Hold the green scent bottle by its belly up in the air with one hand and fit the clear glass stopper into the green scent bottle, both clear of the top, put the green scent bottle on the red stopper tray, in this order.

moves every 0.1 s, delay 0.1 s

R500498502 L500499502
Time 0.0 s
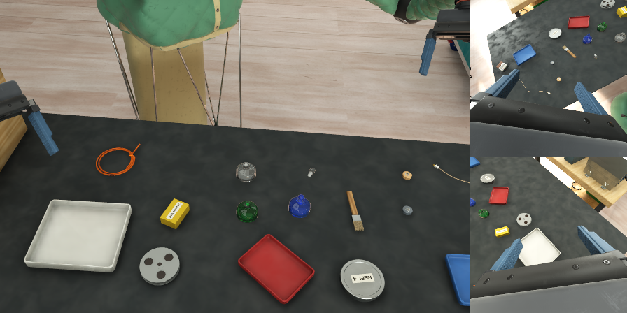C545 R415630371547568443441477423110e289573477 L608631434472565430431537562110e636665577

hold
R500499501
Re502502493 L501499501e498499498
Le498498499
Re502497493 Le498497500
Re502497492 L500500502e497497501
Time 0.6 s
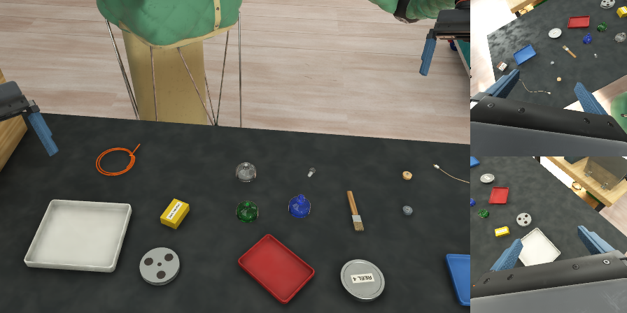C545 R415630371547568443441477423110e289572477 L608631434472565430431537562110e636664578

Re502495492 Le497495502
Re502494491 Le497494502
Re502494491 Le496494502
Re502493491 Le496493503
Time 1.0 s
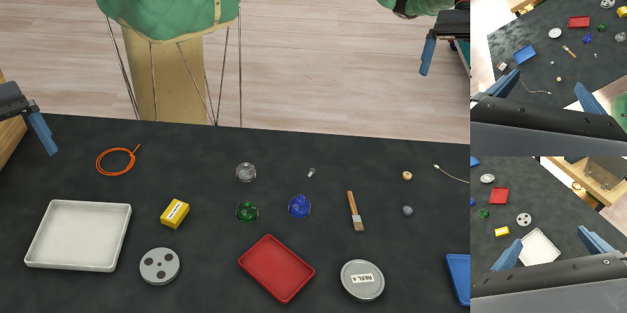C545 R415630371547568443441477423110e289567476 L608631434472565430431537562110e635661580

Re502492490 Le496492503
Re502492490 Le496491503
Re502490490 Le496490504
Re503490489 Le495490504
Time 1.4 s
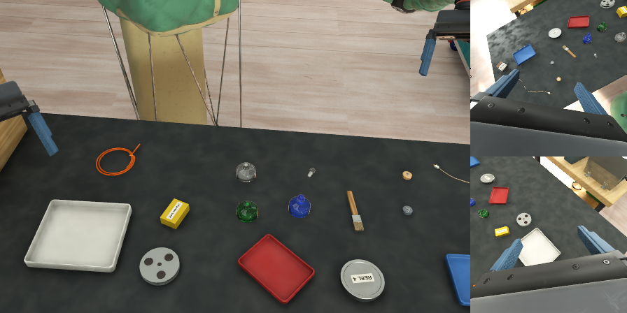C545 R415630371547568443441477423110e289562474 L608631434472565430431537562110e633656583

Re503490489 Le495489504
Re503490489 Le495489504
R500499502e503491489 Le495489504
Re503491489 Le494489503
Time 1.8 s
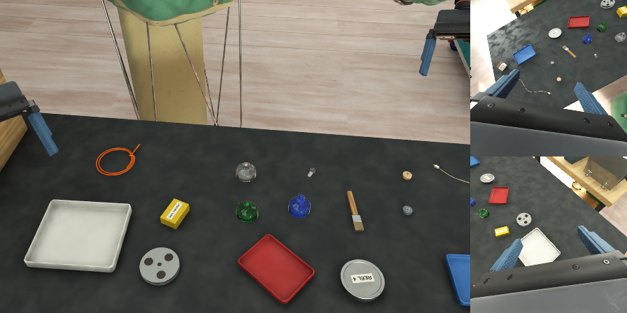C545 R415630371547568443441477423110e290555471 L608631434472565430431537562110e631651586

Re503491488 Le494488503
Re503490488 Le494487504
Re503490488 Le494487503
Re503490488 Le494487503
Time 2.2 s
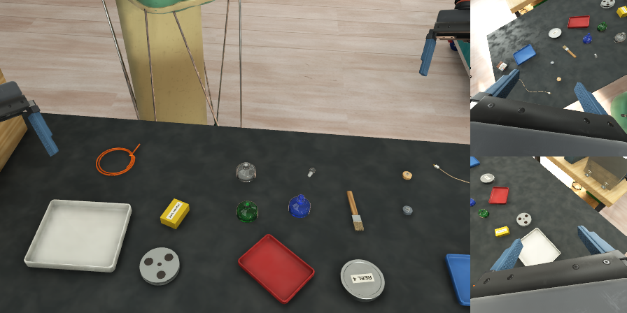C545 R415630371547568443441477423110e290549469 L608631434472565430431537562110e629645589

Re504491488 Le494487503
Re504491488 Le494487502
Re504491488 Le494487502
Re504491488 Le494486502
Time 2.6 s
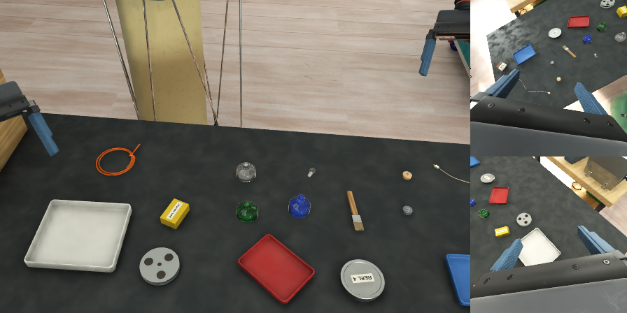C545 R415630371547568443441477423110e291543466 L608631434472565430431537562110e627638591

Re504491488 Le494486502
Re504491488 Le494487501
Re504492489 Le494487501
Re504492489 Le494487500
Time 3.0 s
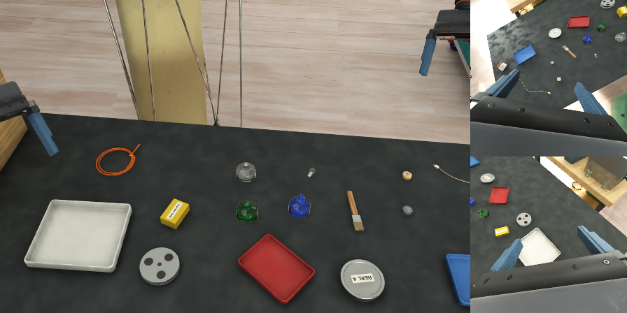C545 R415630371547568443441477423110e292538463 L608631434472565430431537562110e624632594

Re505492489 Le494487500
R500498502e505492489 Le494487500
Re505493490 Le494488499
R501498502e504495490 Le495490498
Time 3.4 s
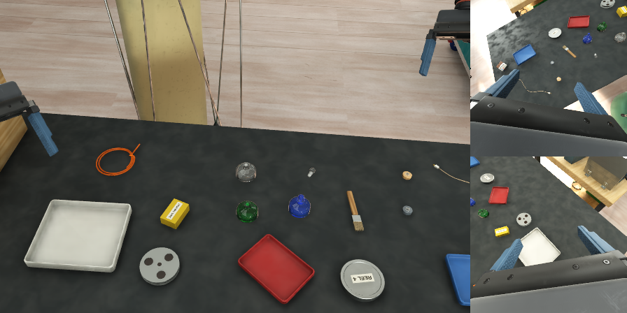C545 R415630371547568443441477423110e293533460 L608631434472565430431537562110e622626595

Re504496491 Le496492498
Re504497492 Le497493498
Re503498493 Le497494497
Re503499493 Le497495497
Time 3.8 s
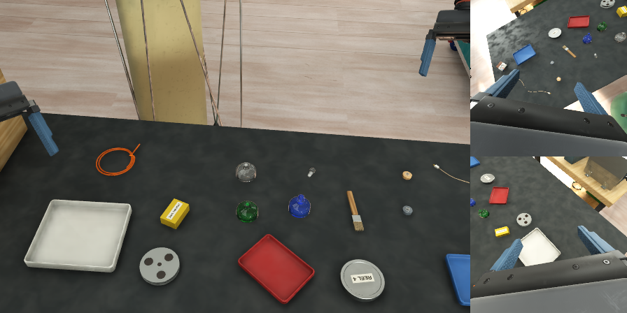C545 R415630371547568443441477423110e294530458 L608631434472565430431537562110e621622596

hold
R500497502e503500494 L501497502e498497496
Re503500495 Le498498496
hold
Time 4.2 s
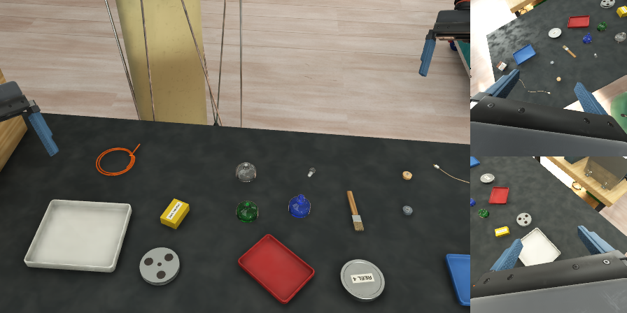C545 R415630371547568443441477423110e295528457 L608631434472565430431537562110e620620597

hold
L500498501
hold
hold
R509500504501500500500 L497500501500502498495
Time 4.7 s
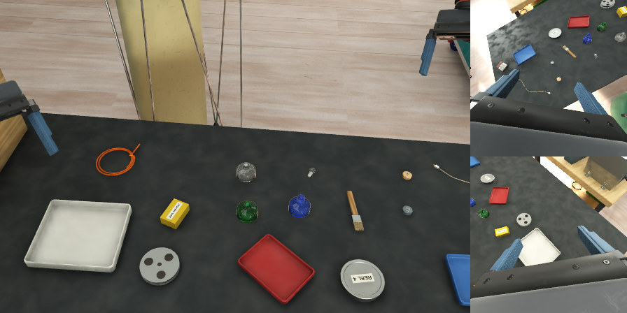C545 R415630371547568443441477423110e295528457 L608631434472565430431537562110e620620597

R520503508503501501494 L493501500500504495490
R532506512506502501500 L489503499500507491500
R542508515508503501491 L487504498500510489489
R548509516510503502500 L485505498500511487500
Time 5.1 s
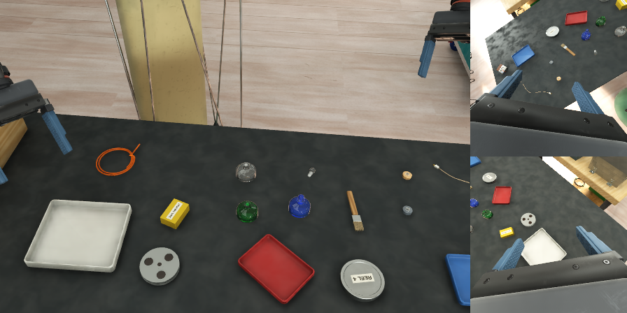C545 R425632375545572447439481423097e299536449 L605632433473568432440543567096e621620594

R550509517510503502493 L483505498500512486495
R549509518510503502500 L483504498500513487500
R549509518510503502494e536537464 L483504498501513488495
R551509519510503503500 L483504499501513487500
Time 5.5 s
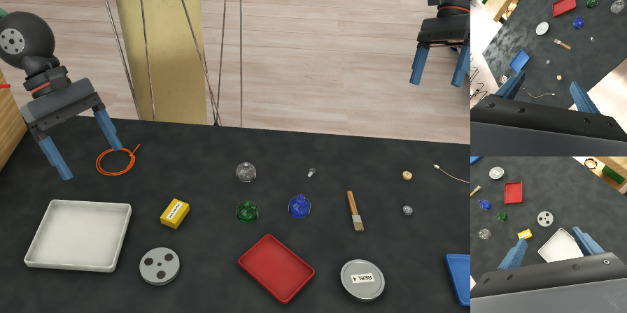C545 R447637381541580457436491424084e311552435 L597635431475574437463553577086e622618589

R550508518509504503493 L483505499501513487495
R550509518508503502500 L483505498501513488500
R550508516506502502493 L483504498501514489495
R550508516503501501500 L484504498501514489500
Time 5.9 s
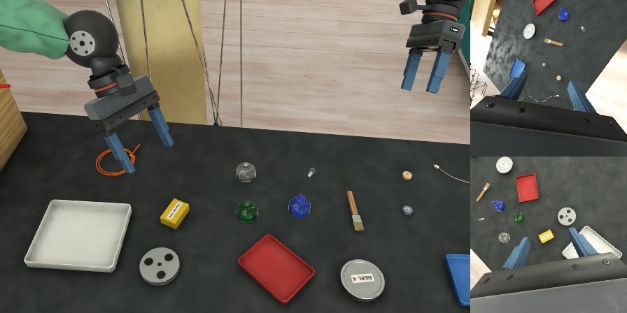C545 R468642389536587466433499426070e329567423 L590638430478579443489556582076e623616583

R551508517501501500496e549532475 L483504498501514488491
R548510515 L483504499501514489500
R546514513 L483504499502515490500
R541527510 L483504498502515489500
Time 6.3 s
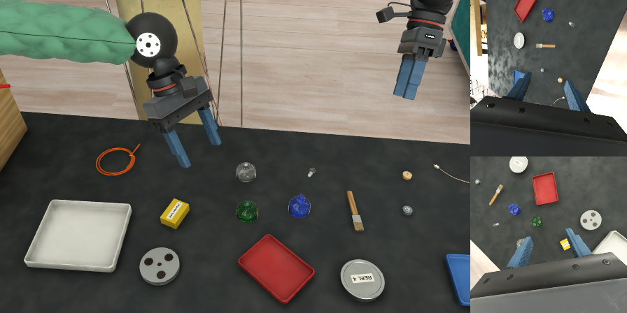C545 R490647395535588467432500427066e349581414 L583640429480584450517554583067e624615576

R531537503 L484504498501514490500
R520543498e528525498 L484504498501514491500
R512544495e522521500 L484504498502514491500
R506534495 L487502499502511493500
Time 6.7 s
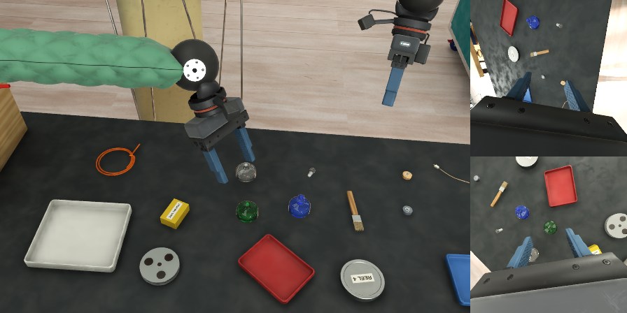C545 R503664395535588467432500427066e360592414 L576643427483588456543547577067e624613569

R503523497 L491501500501507496500
R502510499 L495499501500504498500
L499499501
R500498501
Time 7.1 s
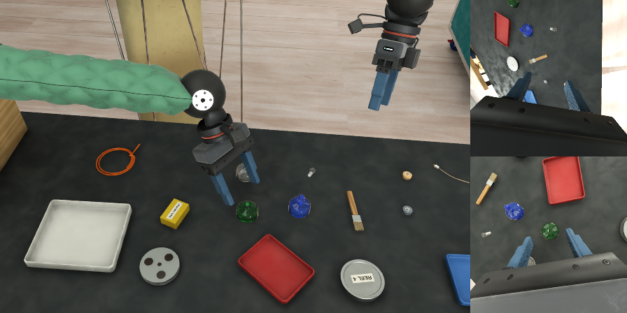C545 R504673394535588467432500427066e362595414 L572644426484590459553543573067e624613567

hold
hold
hold
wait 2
L500498502
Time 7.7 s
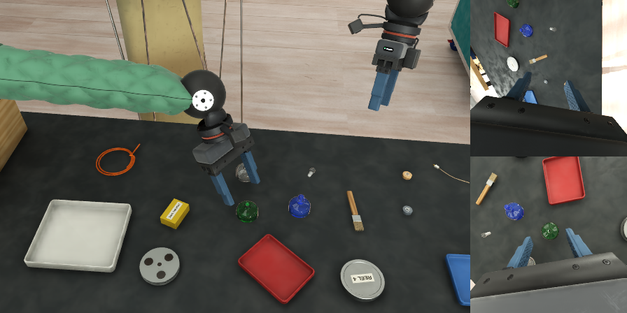C545 R504673394535588467432500427066e362595414 L573644426484590459553544573067e624613567

R499497502 L500497503
hold
R500498502
hold
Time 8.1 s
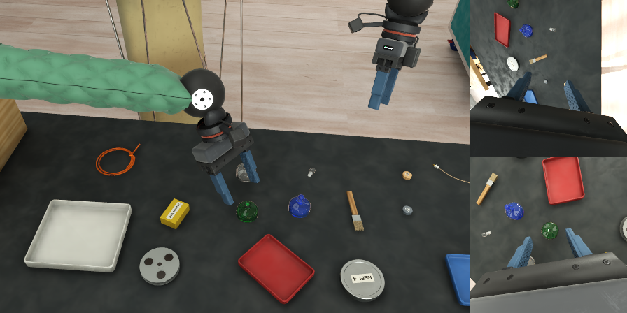C545 R504673394535588467432500427066e362595414 L573644427484590459553544573067e624613567

hold
R501503500 L496500500501502499500
R502508499 L492501500501505497500e499497487
R502514497 L488503499501509494500
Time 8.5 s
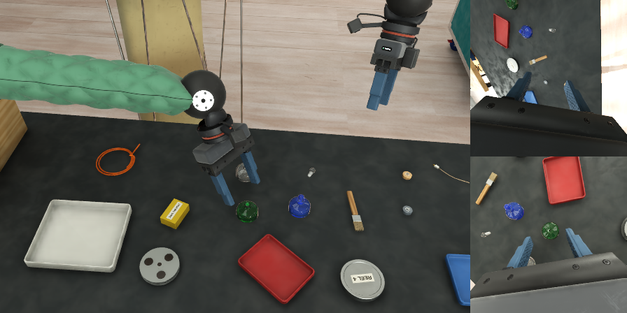C545 R505675394535588467432500427066e363596415 L571644426484590460556542572067e624612565

R503518496 L486505498502513493495
R504519496 L484505498502515492500
R504518497 L483505498502516492490
R503514498e511505498 L483505498503516492500
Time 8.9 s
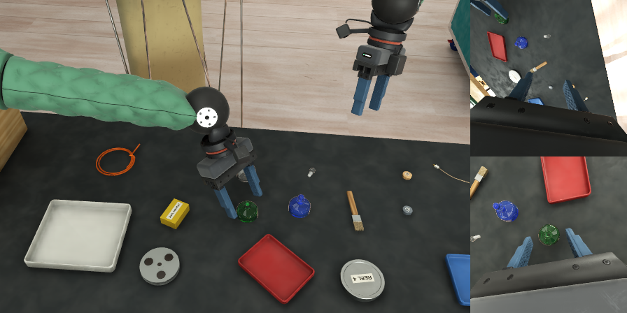C545 R506683391535588467432500427066e365600416 L564647425487593466574532559057e624611558

R502508499500500500460e510503497 L483506498503516493495
R502503500500500500460 L483506498503516493500
R501500502500500500460 L484507499503516493495
R500498502499500500460 L484507498503516494500
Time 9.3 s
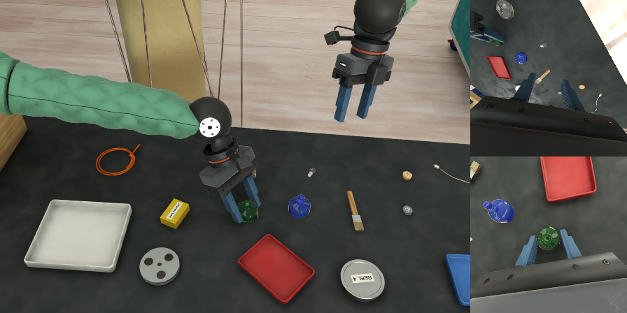C545 R507686391535588467432500427044e367601415 L557650423490596473589521540047e622609549

R500498502499500500490 L485508499503516494494
R500499501500500500490 L485509499504517494500
R500497501500500500490 L486510499504517494495
R500491501500499500500 L488511499503516495500e494495479
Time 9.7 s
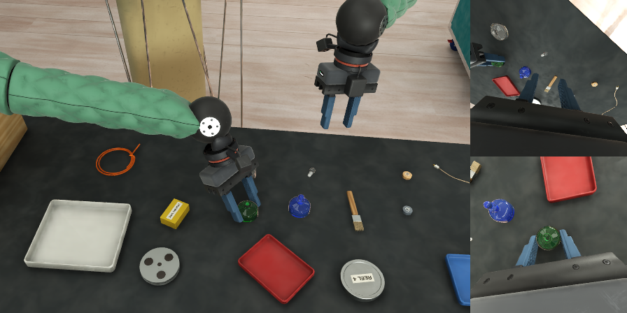C545 R507686391535588467432500427044e367601415 L551655422493598481598511517036e620608541

R500484502 L488513499503516495495e493495479
R501477502499496499500 L490513500504516496500
R502470502499492498500 L491515501504517496496
R504464502499490498500 L493515501504517496500
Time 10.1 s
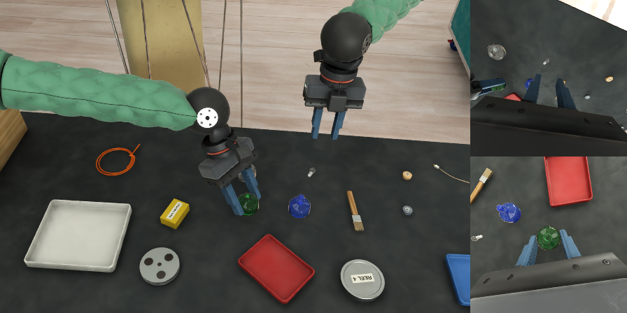C545 R507677391538587469437500423044e364596414 L546662421495599488600504492027e618606534

R507458504498488497500e497479490 L495516502504517496500
R512460506498488497500e501480489 L497517502505516497500
R516465507498489497500 L499517502505516497500
R516473506498491498500 L500518502505517497500
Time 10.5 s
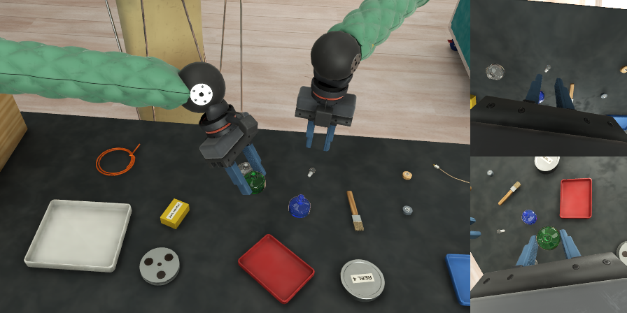C545 R512661393547584474451500413044e362588410 L544670422499600496595500467027e615605529

R512483505499494499500 L501518502504517498500
R506491504 L500518503504516498500
R502496502 L500517503504513498500
R500498501499500499500 L500515502502507499500
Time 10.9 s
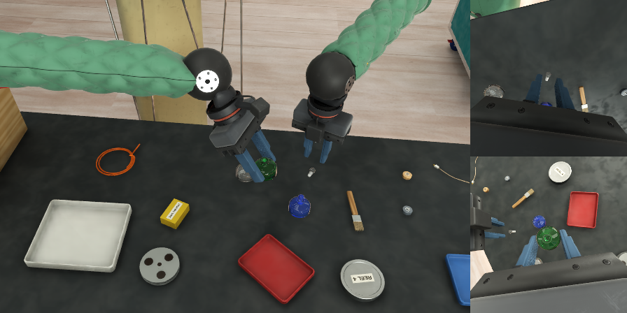C545 R515657394549584475455500410044e364587409 L544678422502600503584500446027e613605525

L501511502
L500505502
L500500501500500500500
hold
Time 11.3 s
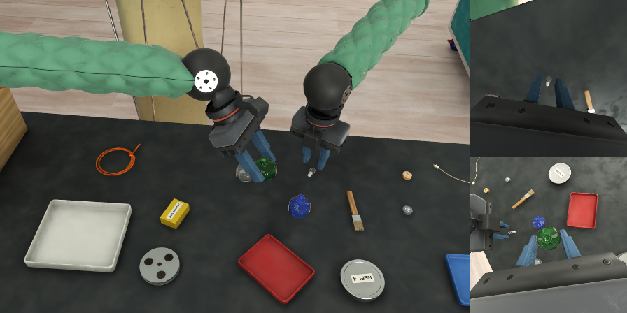C545 R515657394550583475456500410044e363587410 L544682422502600503583500445027e612606525

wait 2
L501502502
L502506502
L502509501
L501509501499500500500
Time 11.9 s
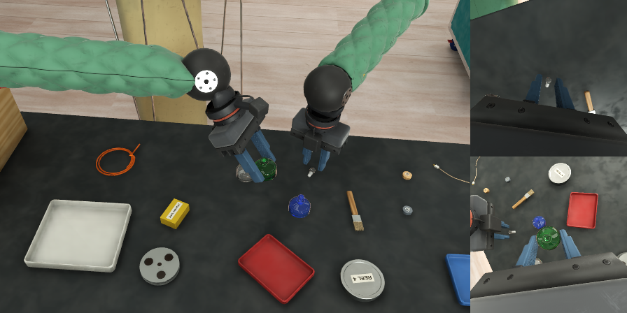C545 R515657394550583475456500410044e363587410 L545684422502600504583500445027e612607525

L500507501e496501496
L500504501
L500501501
hold
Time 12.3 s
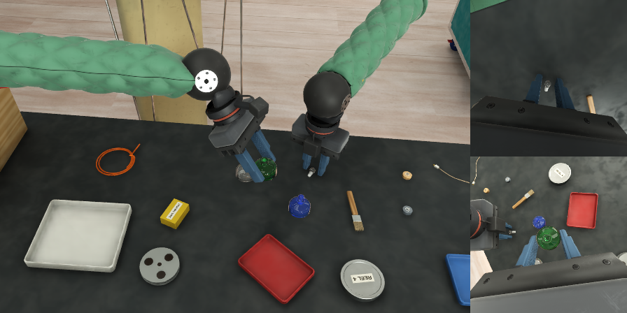C545 R515657394550583475456500410044e363587410 L545687422502600503583500445027e612607525

hold
L501498501500500500474
hold
hold
hold
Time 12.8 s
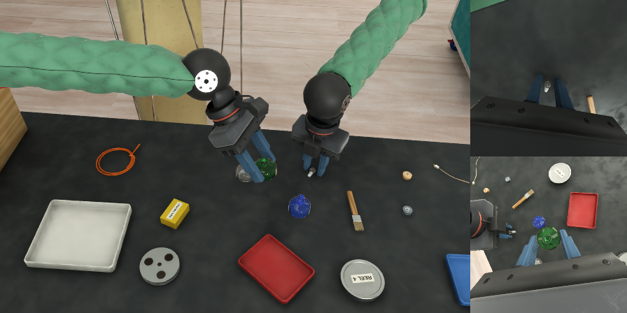C545 R515657394550583475456500410044e363587410 L545687422502600503583500445011e612607525

hold
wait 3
L500490501500499501500
L499480502501497503500
L499476502503492506500
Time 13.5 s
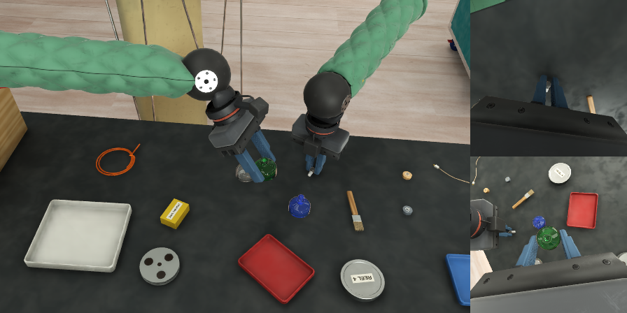C545 R515657394550583475456500410044e363587410 L545684422501600503584501446011e613606525

L498478502505487508500
L497478502506485510500
L497479501507485510500
L497479498507485509500
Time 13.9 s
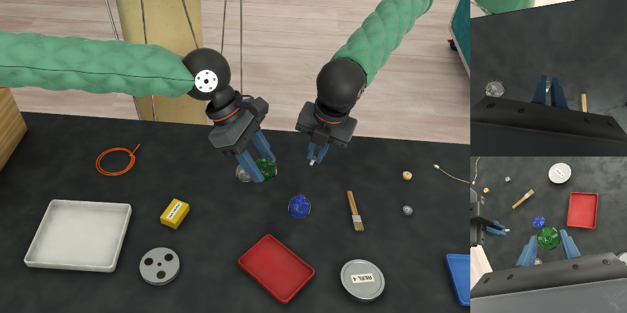C545 R515657394550583475456500410044e363587410 L544675422487599509592515463011e613607527

L496480496508485509500
L496481494509485509500
L496481493509485509500
L496481491509486508500e491501487
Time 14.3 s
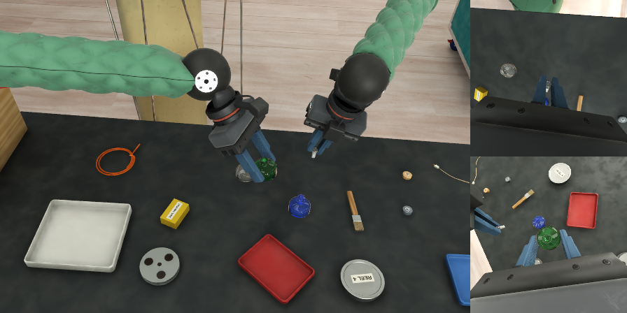C545 R515657394550583475456500410044e363587410 L542667420471594517594531488011e611609526

L496483490510486508500e490500484
L496485488510487508500
L495486487511487508500
L495486487512487507500
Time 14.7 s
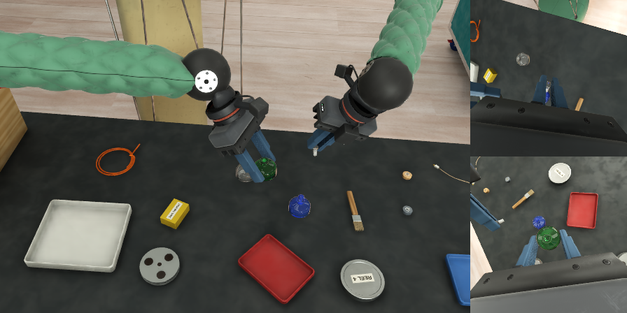C545 R515657394550583475456500410044e363587410 L540660414455586523589543513011e607609520

L496486487512487506500
L495486486512488506500
L495486486513488507500
L495486486513489507500
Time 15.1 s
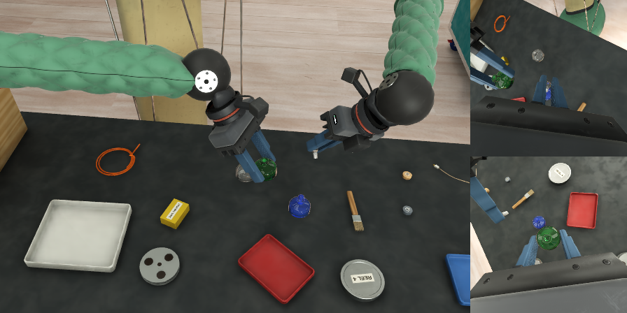C545 R515657394550583475455500410044e363587410 L538655407442576529580546538011e602610514

L496486487514489506500
L496486486514489506500
L497486486514490505500
L496485486515491505500
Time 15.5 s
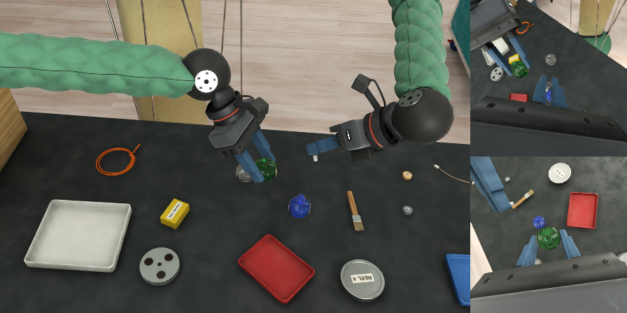C545 R515657394550583475456500410044e363587410 L536649401430563533567543561011e596609507

L496486487516491505500
L495486486516491506500
L495485486516492506500
L493486488516493505500e478489472
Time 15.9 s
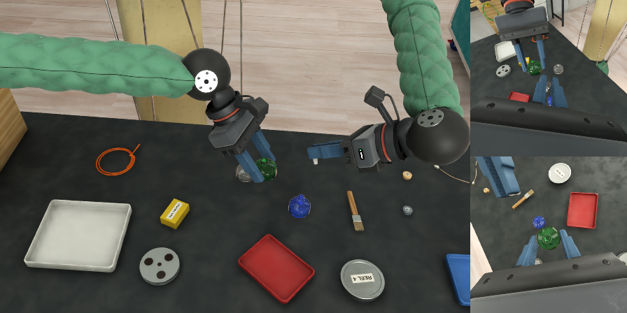C545 R515657394550583475456500410044e363587410 L534644394420548537555531578011e589608500

L490486488517494505500
L487488492517494505500
L482491498517495504500
L476495505515496504500
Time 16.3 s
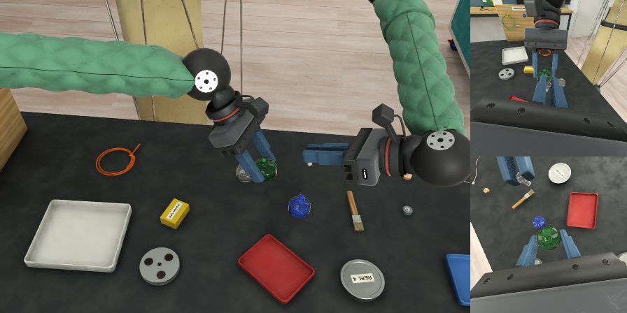C545 R515657394550583475456500410044e363587410 L530639389414531540545512588011e582607494

L470500511512497503500
L470504515507498502500
L472504515
L479504512
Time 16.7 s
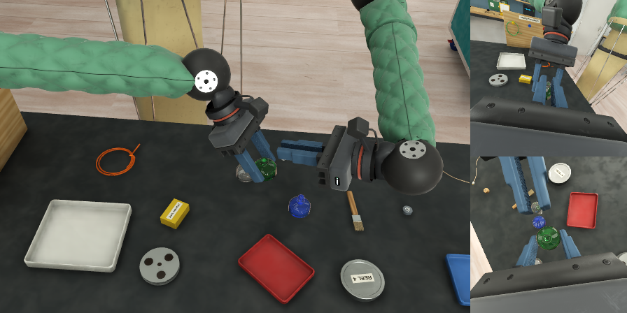C545 R515657394550583475456500410044e363587410 L517640393411522541542501591011e578615498

L486504508
L493503505
L498501502
L501500501
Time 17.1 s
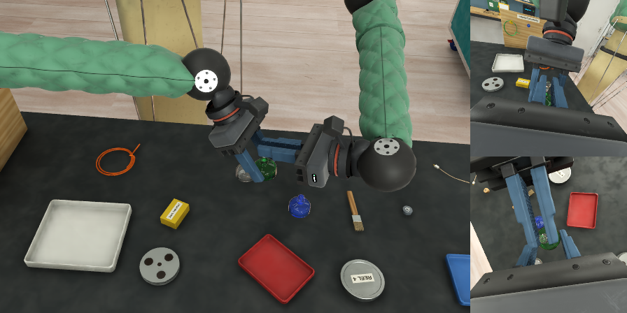C545 R515657394550583475456500410044e363587410 L511642395411522541542501591011e577617499

hold
L500499502
L500499502
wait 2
L500500502
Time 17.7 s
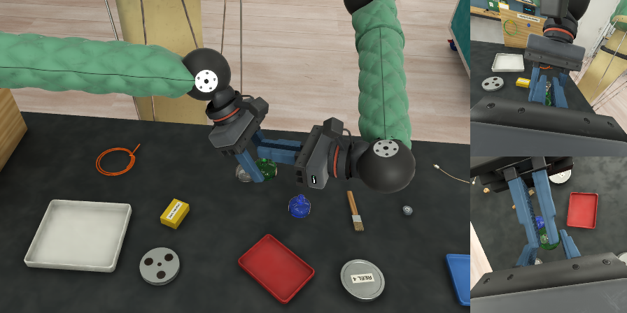C545 R515657394550583475456500410044e363587410 L512642395411522541542501591011e577617499

L500501502
L501501502
L501502502
L501503502
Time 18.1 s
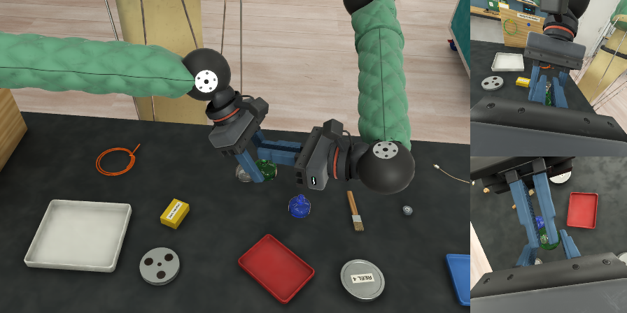C545 R515657394550583475456500410044e363587410 L512644395411522540542501591011e577618499

L500503502
L500503502
L500503502
hold
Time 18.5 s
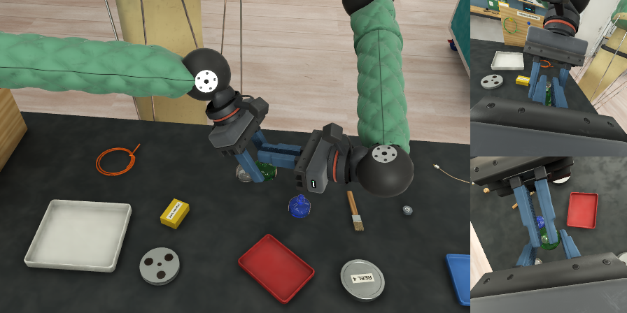C545 R515657394550583475456500410044e363587410 L512646395411522540542501591011e576618499

hold
hold
L500501501
L501503501
L501504502
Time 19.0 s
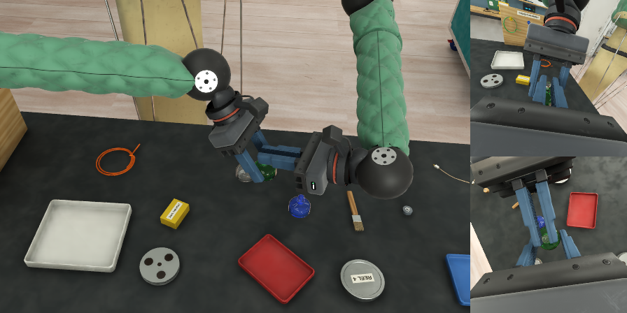C545 R515657394550583475455500410044e364587410 L512646395411522541542501591011e575618499

L501506502
L501506502
L501506502
hold
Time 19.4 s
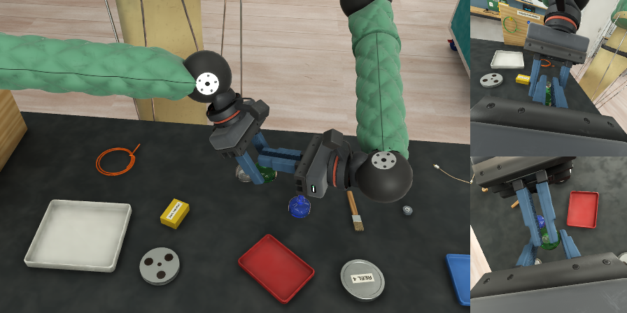C545 R515658394549583475455500410044e364587409 L512648395411521541542501591011e575618499

hold
L500504502
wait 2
L500501502e497493492
L500499502
L500497502
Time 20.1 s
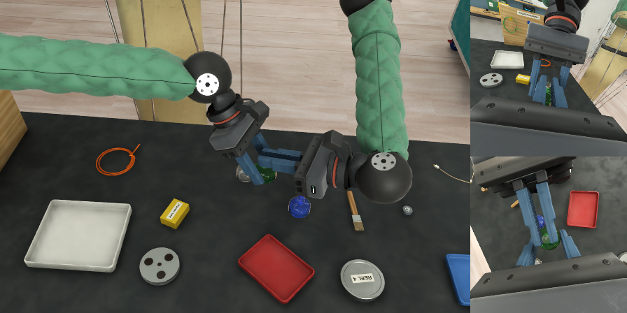C545 R515658394549583475455500410044e364587409 L512648395411521541542501591011e576617498

L500498503499500499510
L499499502
R500497502500500500500
L500499502
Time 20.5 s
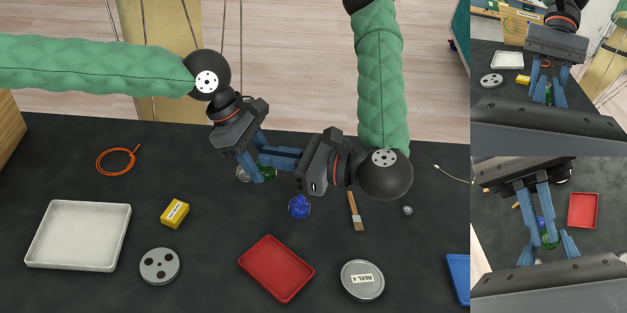C545 R515657394550583475456500410044e364587409 L512647395411522541542501591021e576618499

L502497501
L507495499
L512492496500499500500
L518489492500496496500
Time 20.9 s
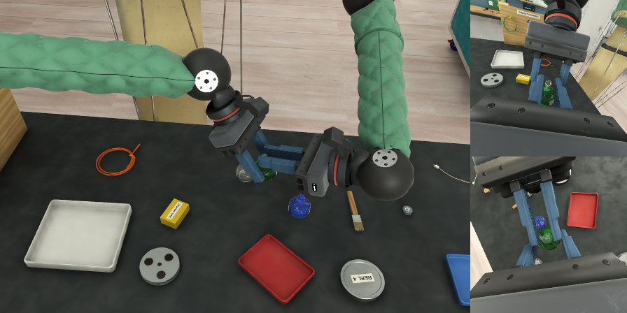C545 R515657394550583475456500410044e364587409 L514646394411522540542501591021e577616498

R500499500 L523487490499492492500
R501500495500501500500 L526487490498489490500
R503502487500503501500 L526490491499489489500
R505505475501507502500 L528491492499488489500
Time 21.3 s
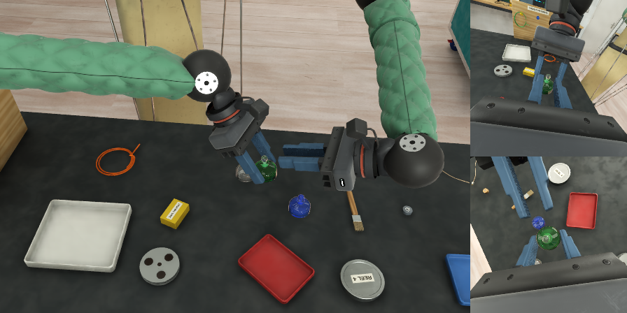C545 R515657392549583475455500411044e365587409 L524642390410533529530498595021e586612501

R506508464502512502500e522504493 L529492493498487489500
R506511457502515503500 L529495496498486489500
R506512456502516503500 L529495498499487490500e521489511
R506516456502517503500 L531496499499486490500
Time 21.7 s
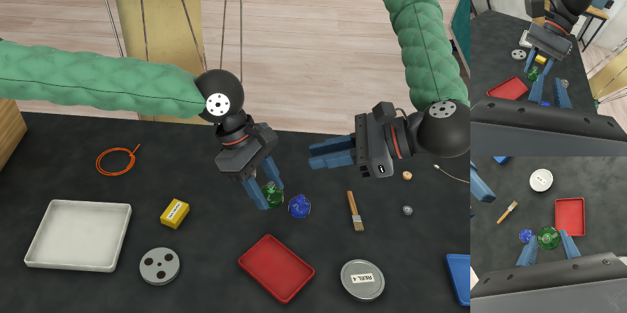C545 R518662375541586469439501421044e373590407 L536640387413549511510496599021e598609509

R505519460501517502500 L531496500498486490500
R503524472500514502500 L529497501498487491500
R501526483500512501500 L527496501498488492500
R500523493499507501500 L520497501498491494500
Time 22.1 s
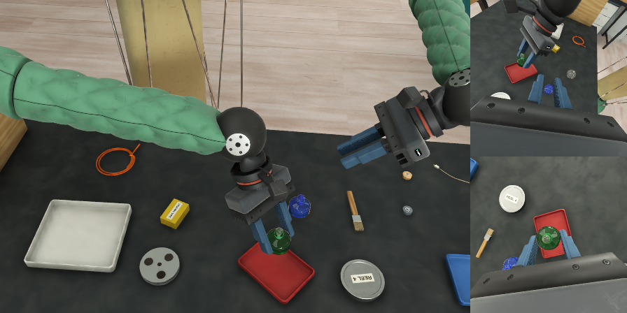C545 R520672360531588463423500436044e383596407 L549639386421561493490498599021e608606518

R500518499e515509501 L514497501499494496500
R500509501 L507498501
hold
hold
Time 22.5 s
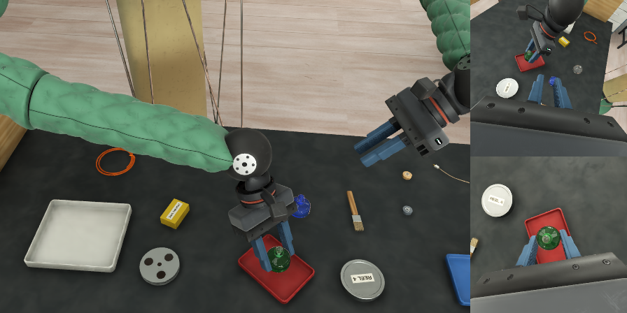C545 R520679358529588462420499440044e385598408 L554638386425564487482500598021e610605520

L500498502499499500500
hold
R500498502 L501498502500500500500
hold
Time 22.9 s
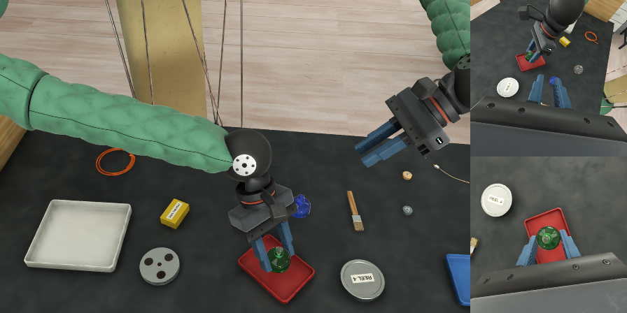C545 R520679358529588462420499439044e385598408 L555638386425564486482501598021e610605521

R500499501
R501503500
R501507500501501500500
R501509501
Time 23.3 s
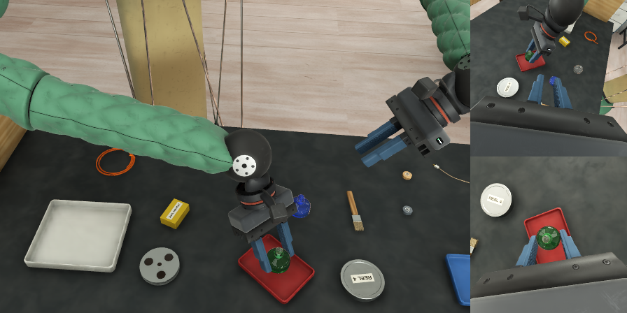C545 R520680358528588462420500440044e385598408 L555638386425564486482500598021e610605521

R501510501500500499500
R500508501
R500505501500500500510
R500501502500500500509
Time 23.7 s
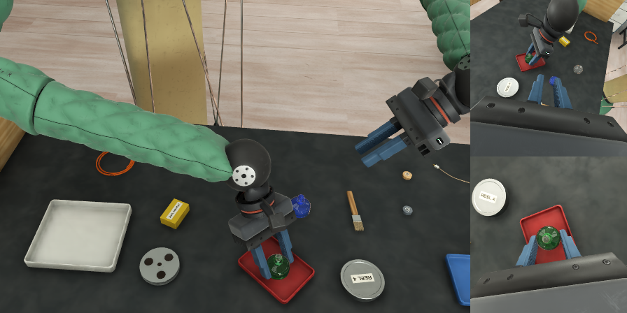C545 R520685358529588462420501440044e386600409 L555638386425564486482500598021e610605521

hold
hold
hold
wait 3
R499490504
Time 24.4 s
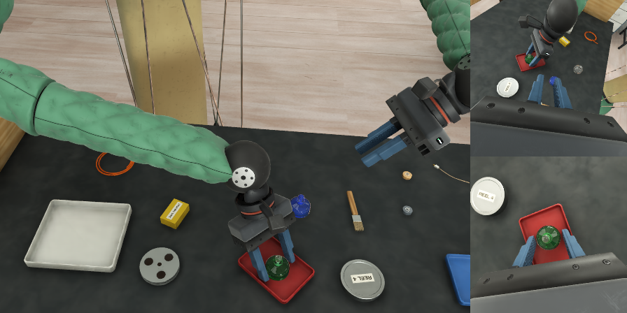C545 R520685358529588462420501440053e386601409 L555638386425564486482500598021e610605521

R497480506
R493466510 L499498502
R489457515e488483494
R487453518
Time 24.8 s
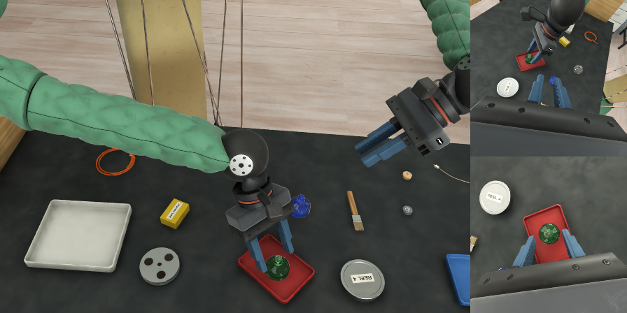C545 R518675361529588462420501440053e380595408 L554638386425564486482500598021e610605521

R487455518
R490465515 L501499501
R494477510
R497488506
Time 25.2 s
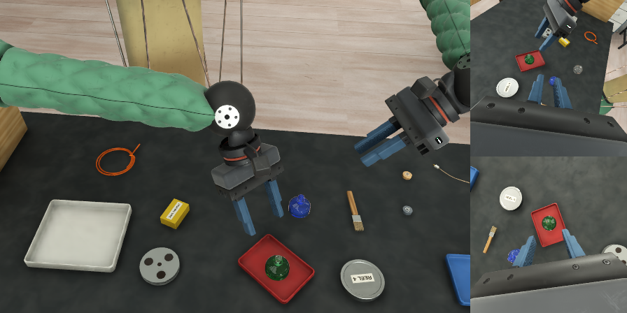C545 R513659368529588462420501440053e373589407 L554638386425564486482500598021e610605521

hold
hold
hold
hold
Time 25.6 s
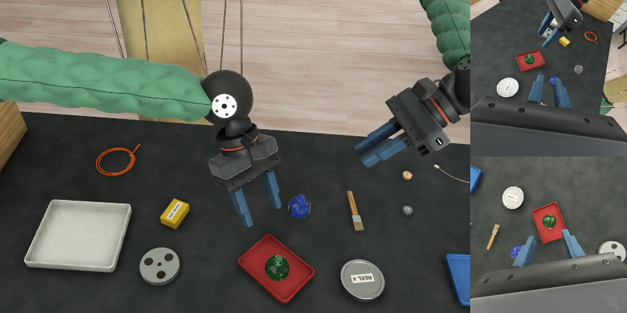C545 R512657368529588462420501440053e372589407 L554639386425564486482500598021e610605520

hold
hold
hold
hold
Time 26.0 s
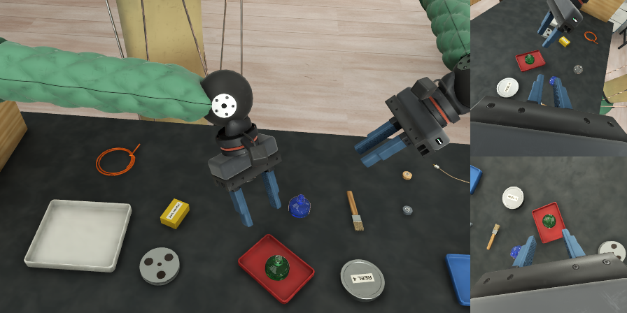C545 R512657368529588462420501440053e372589407 L554638386425564486482500598021e610605520

hold
hold
hold
hold
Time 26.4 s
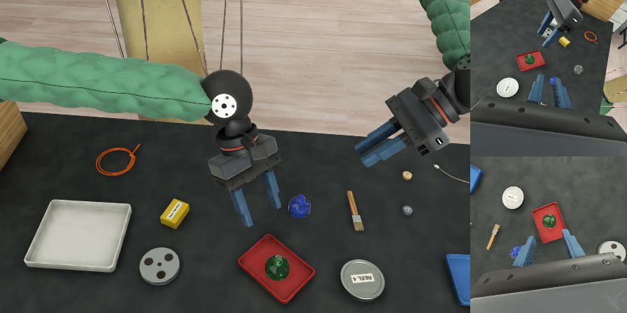C545 R512657368529588462420501440053e372589407 L554639386425564486482500598021e610605520

done
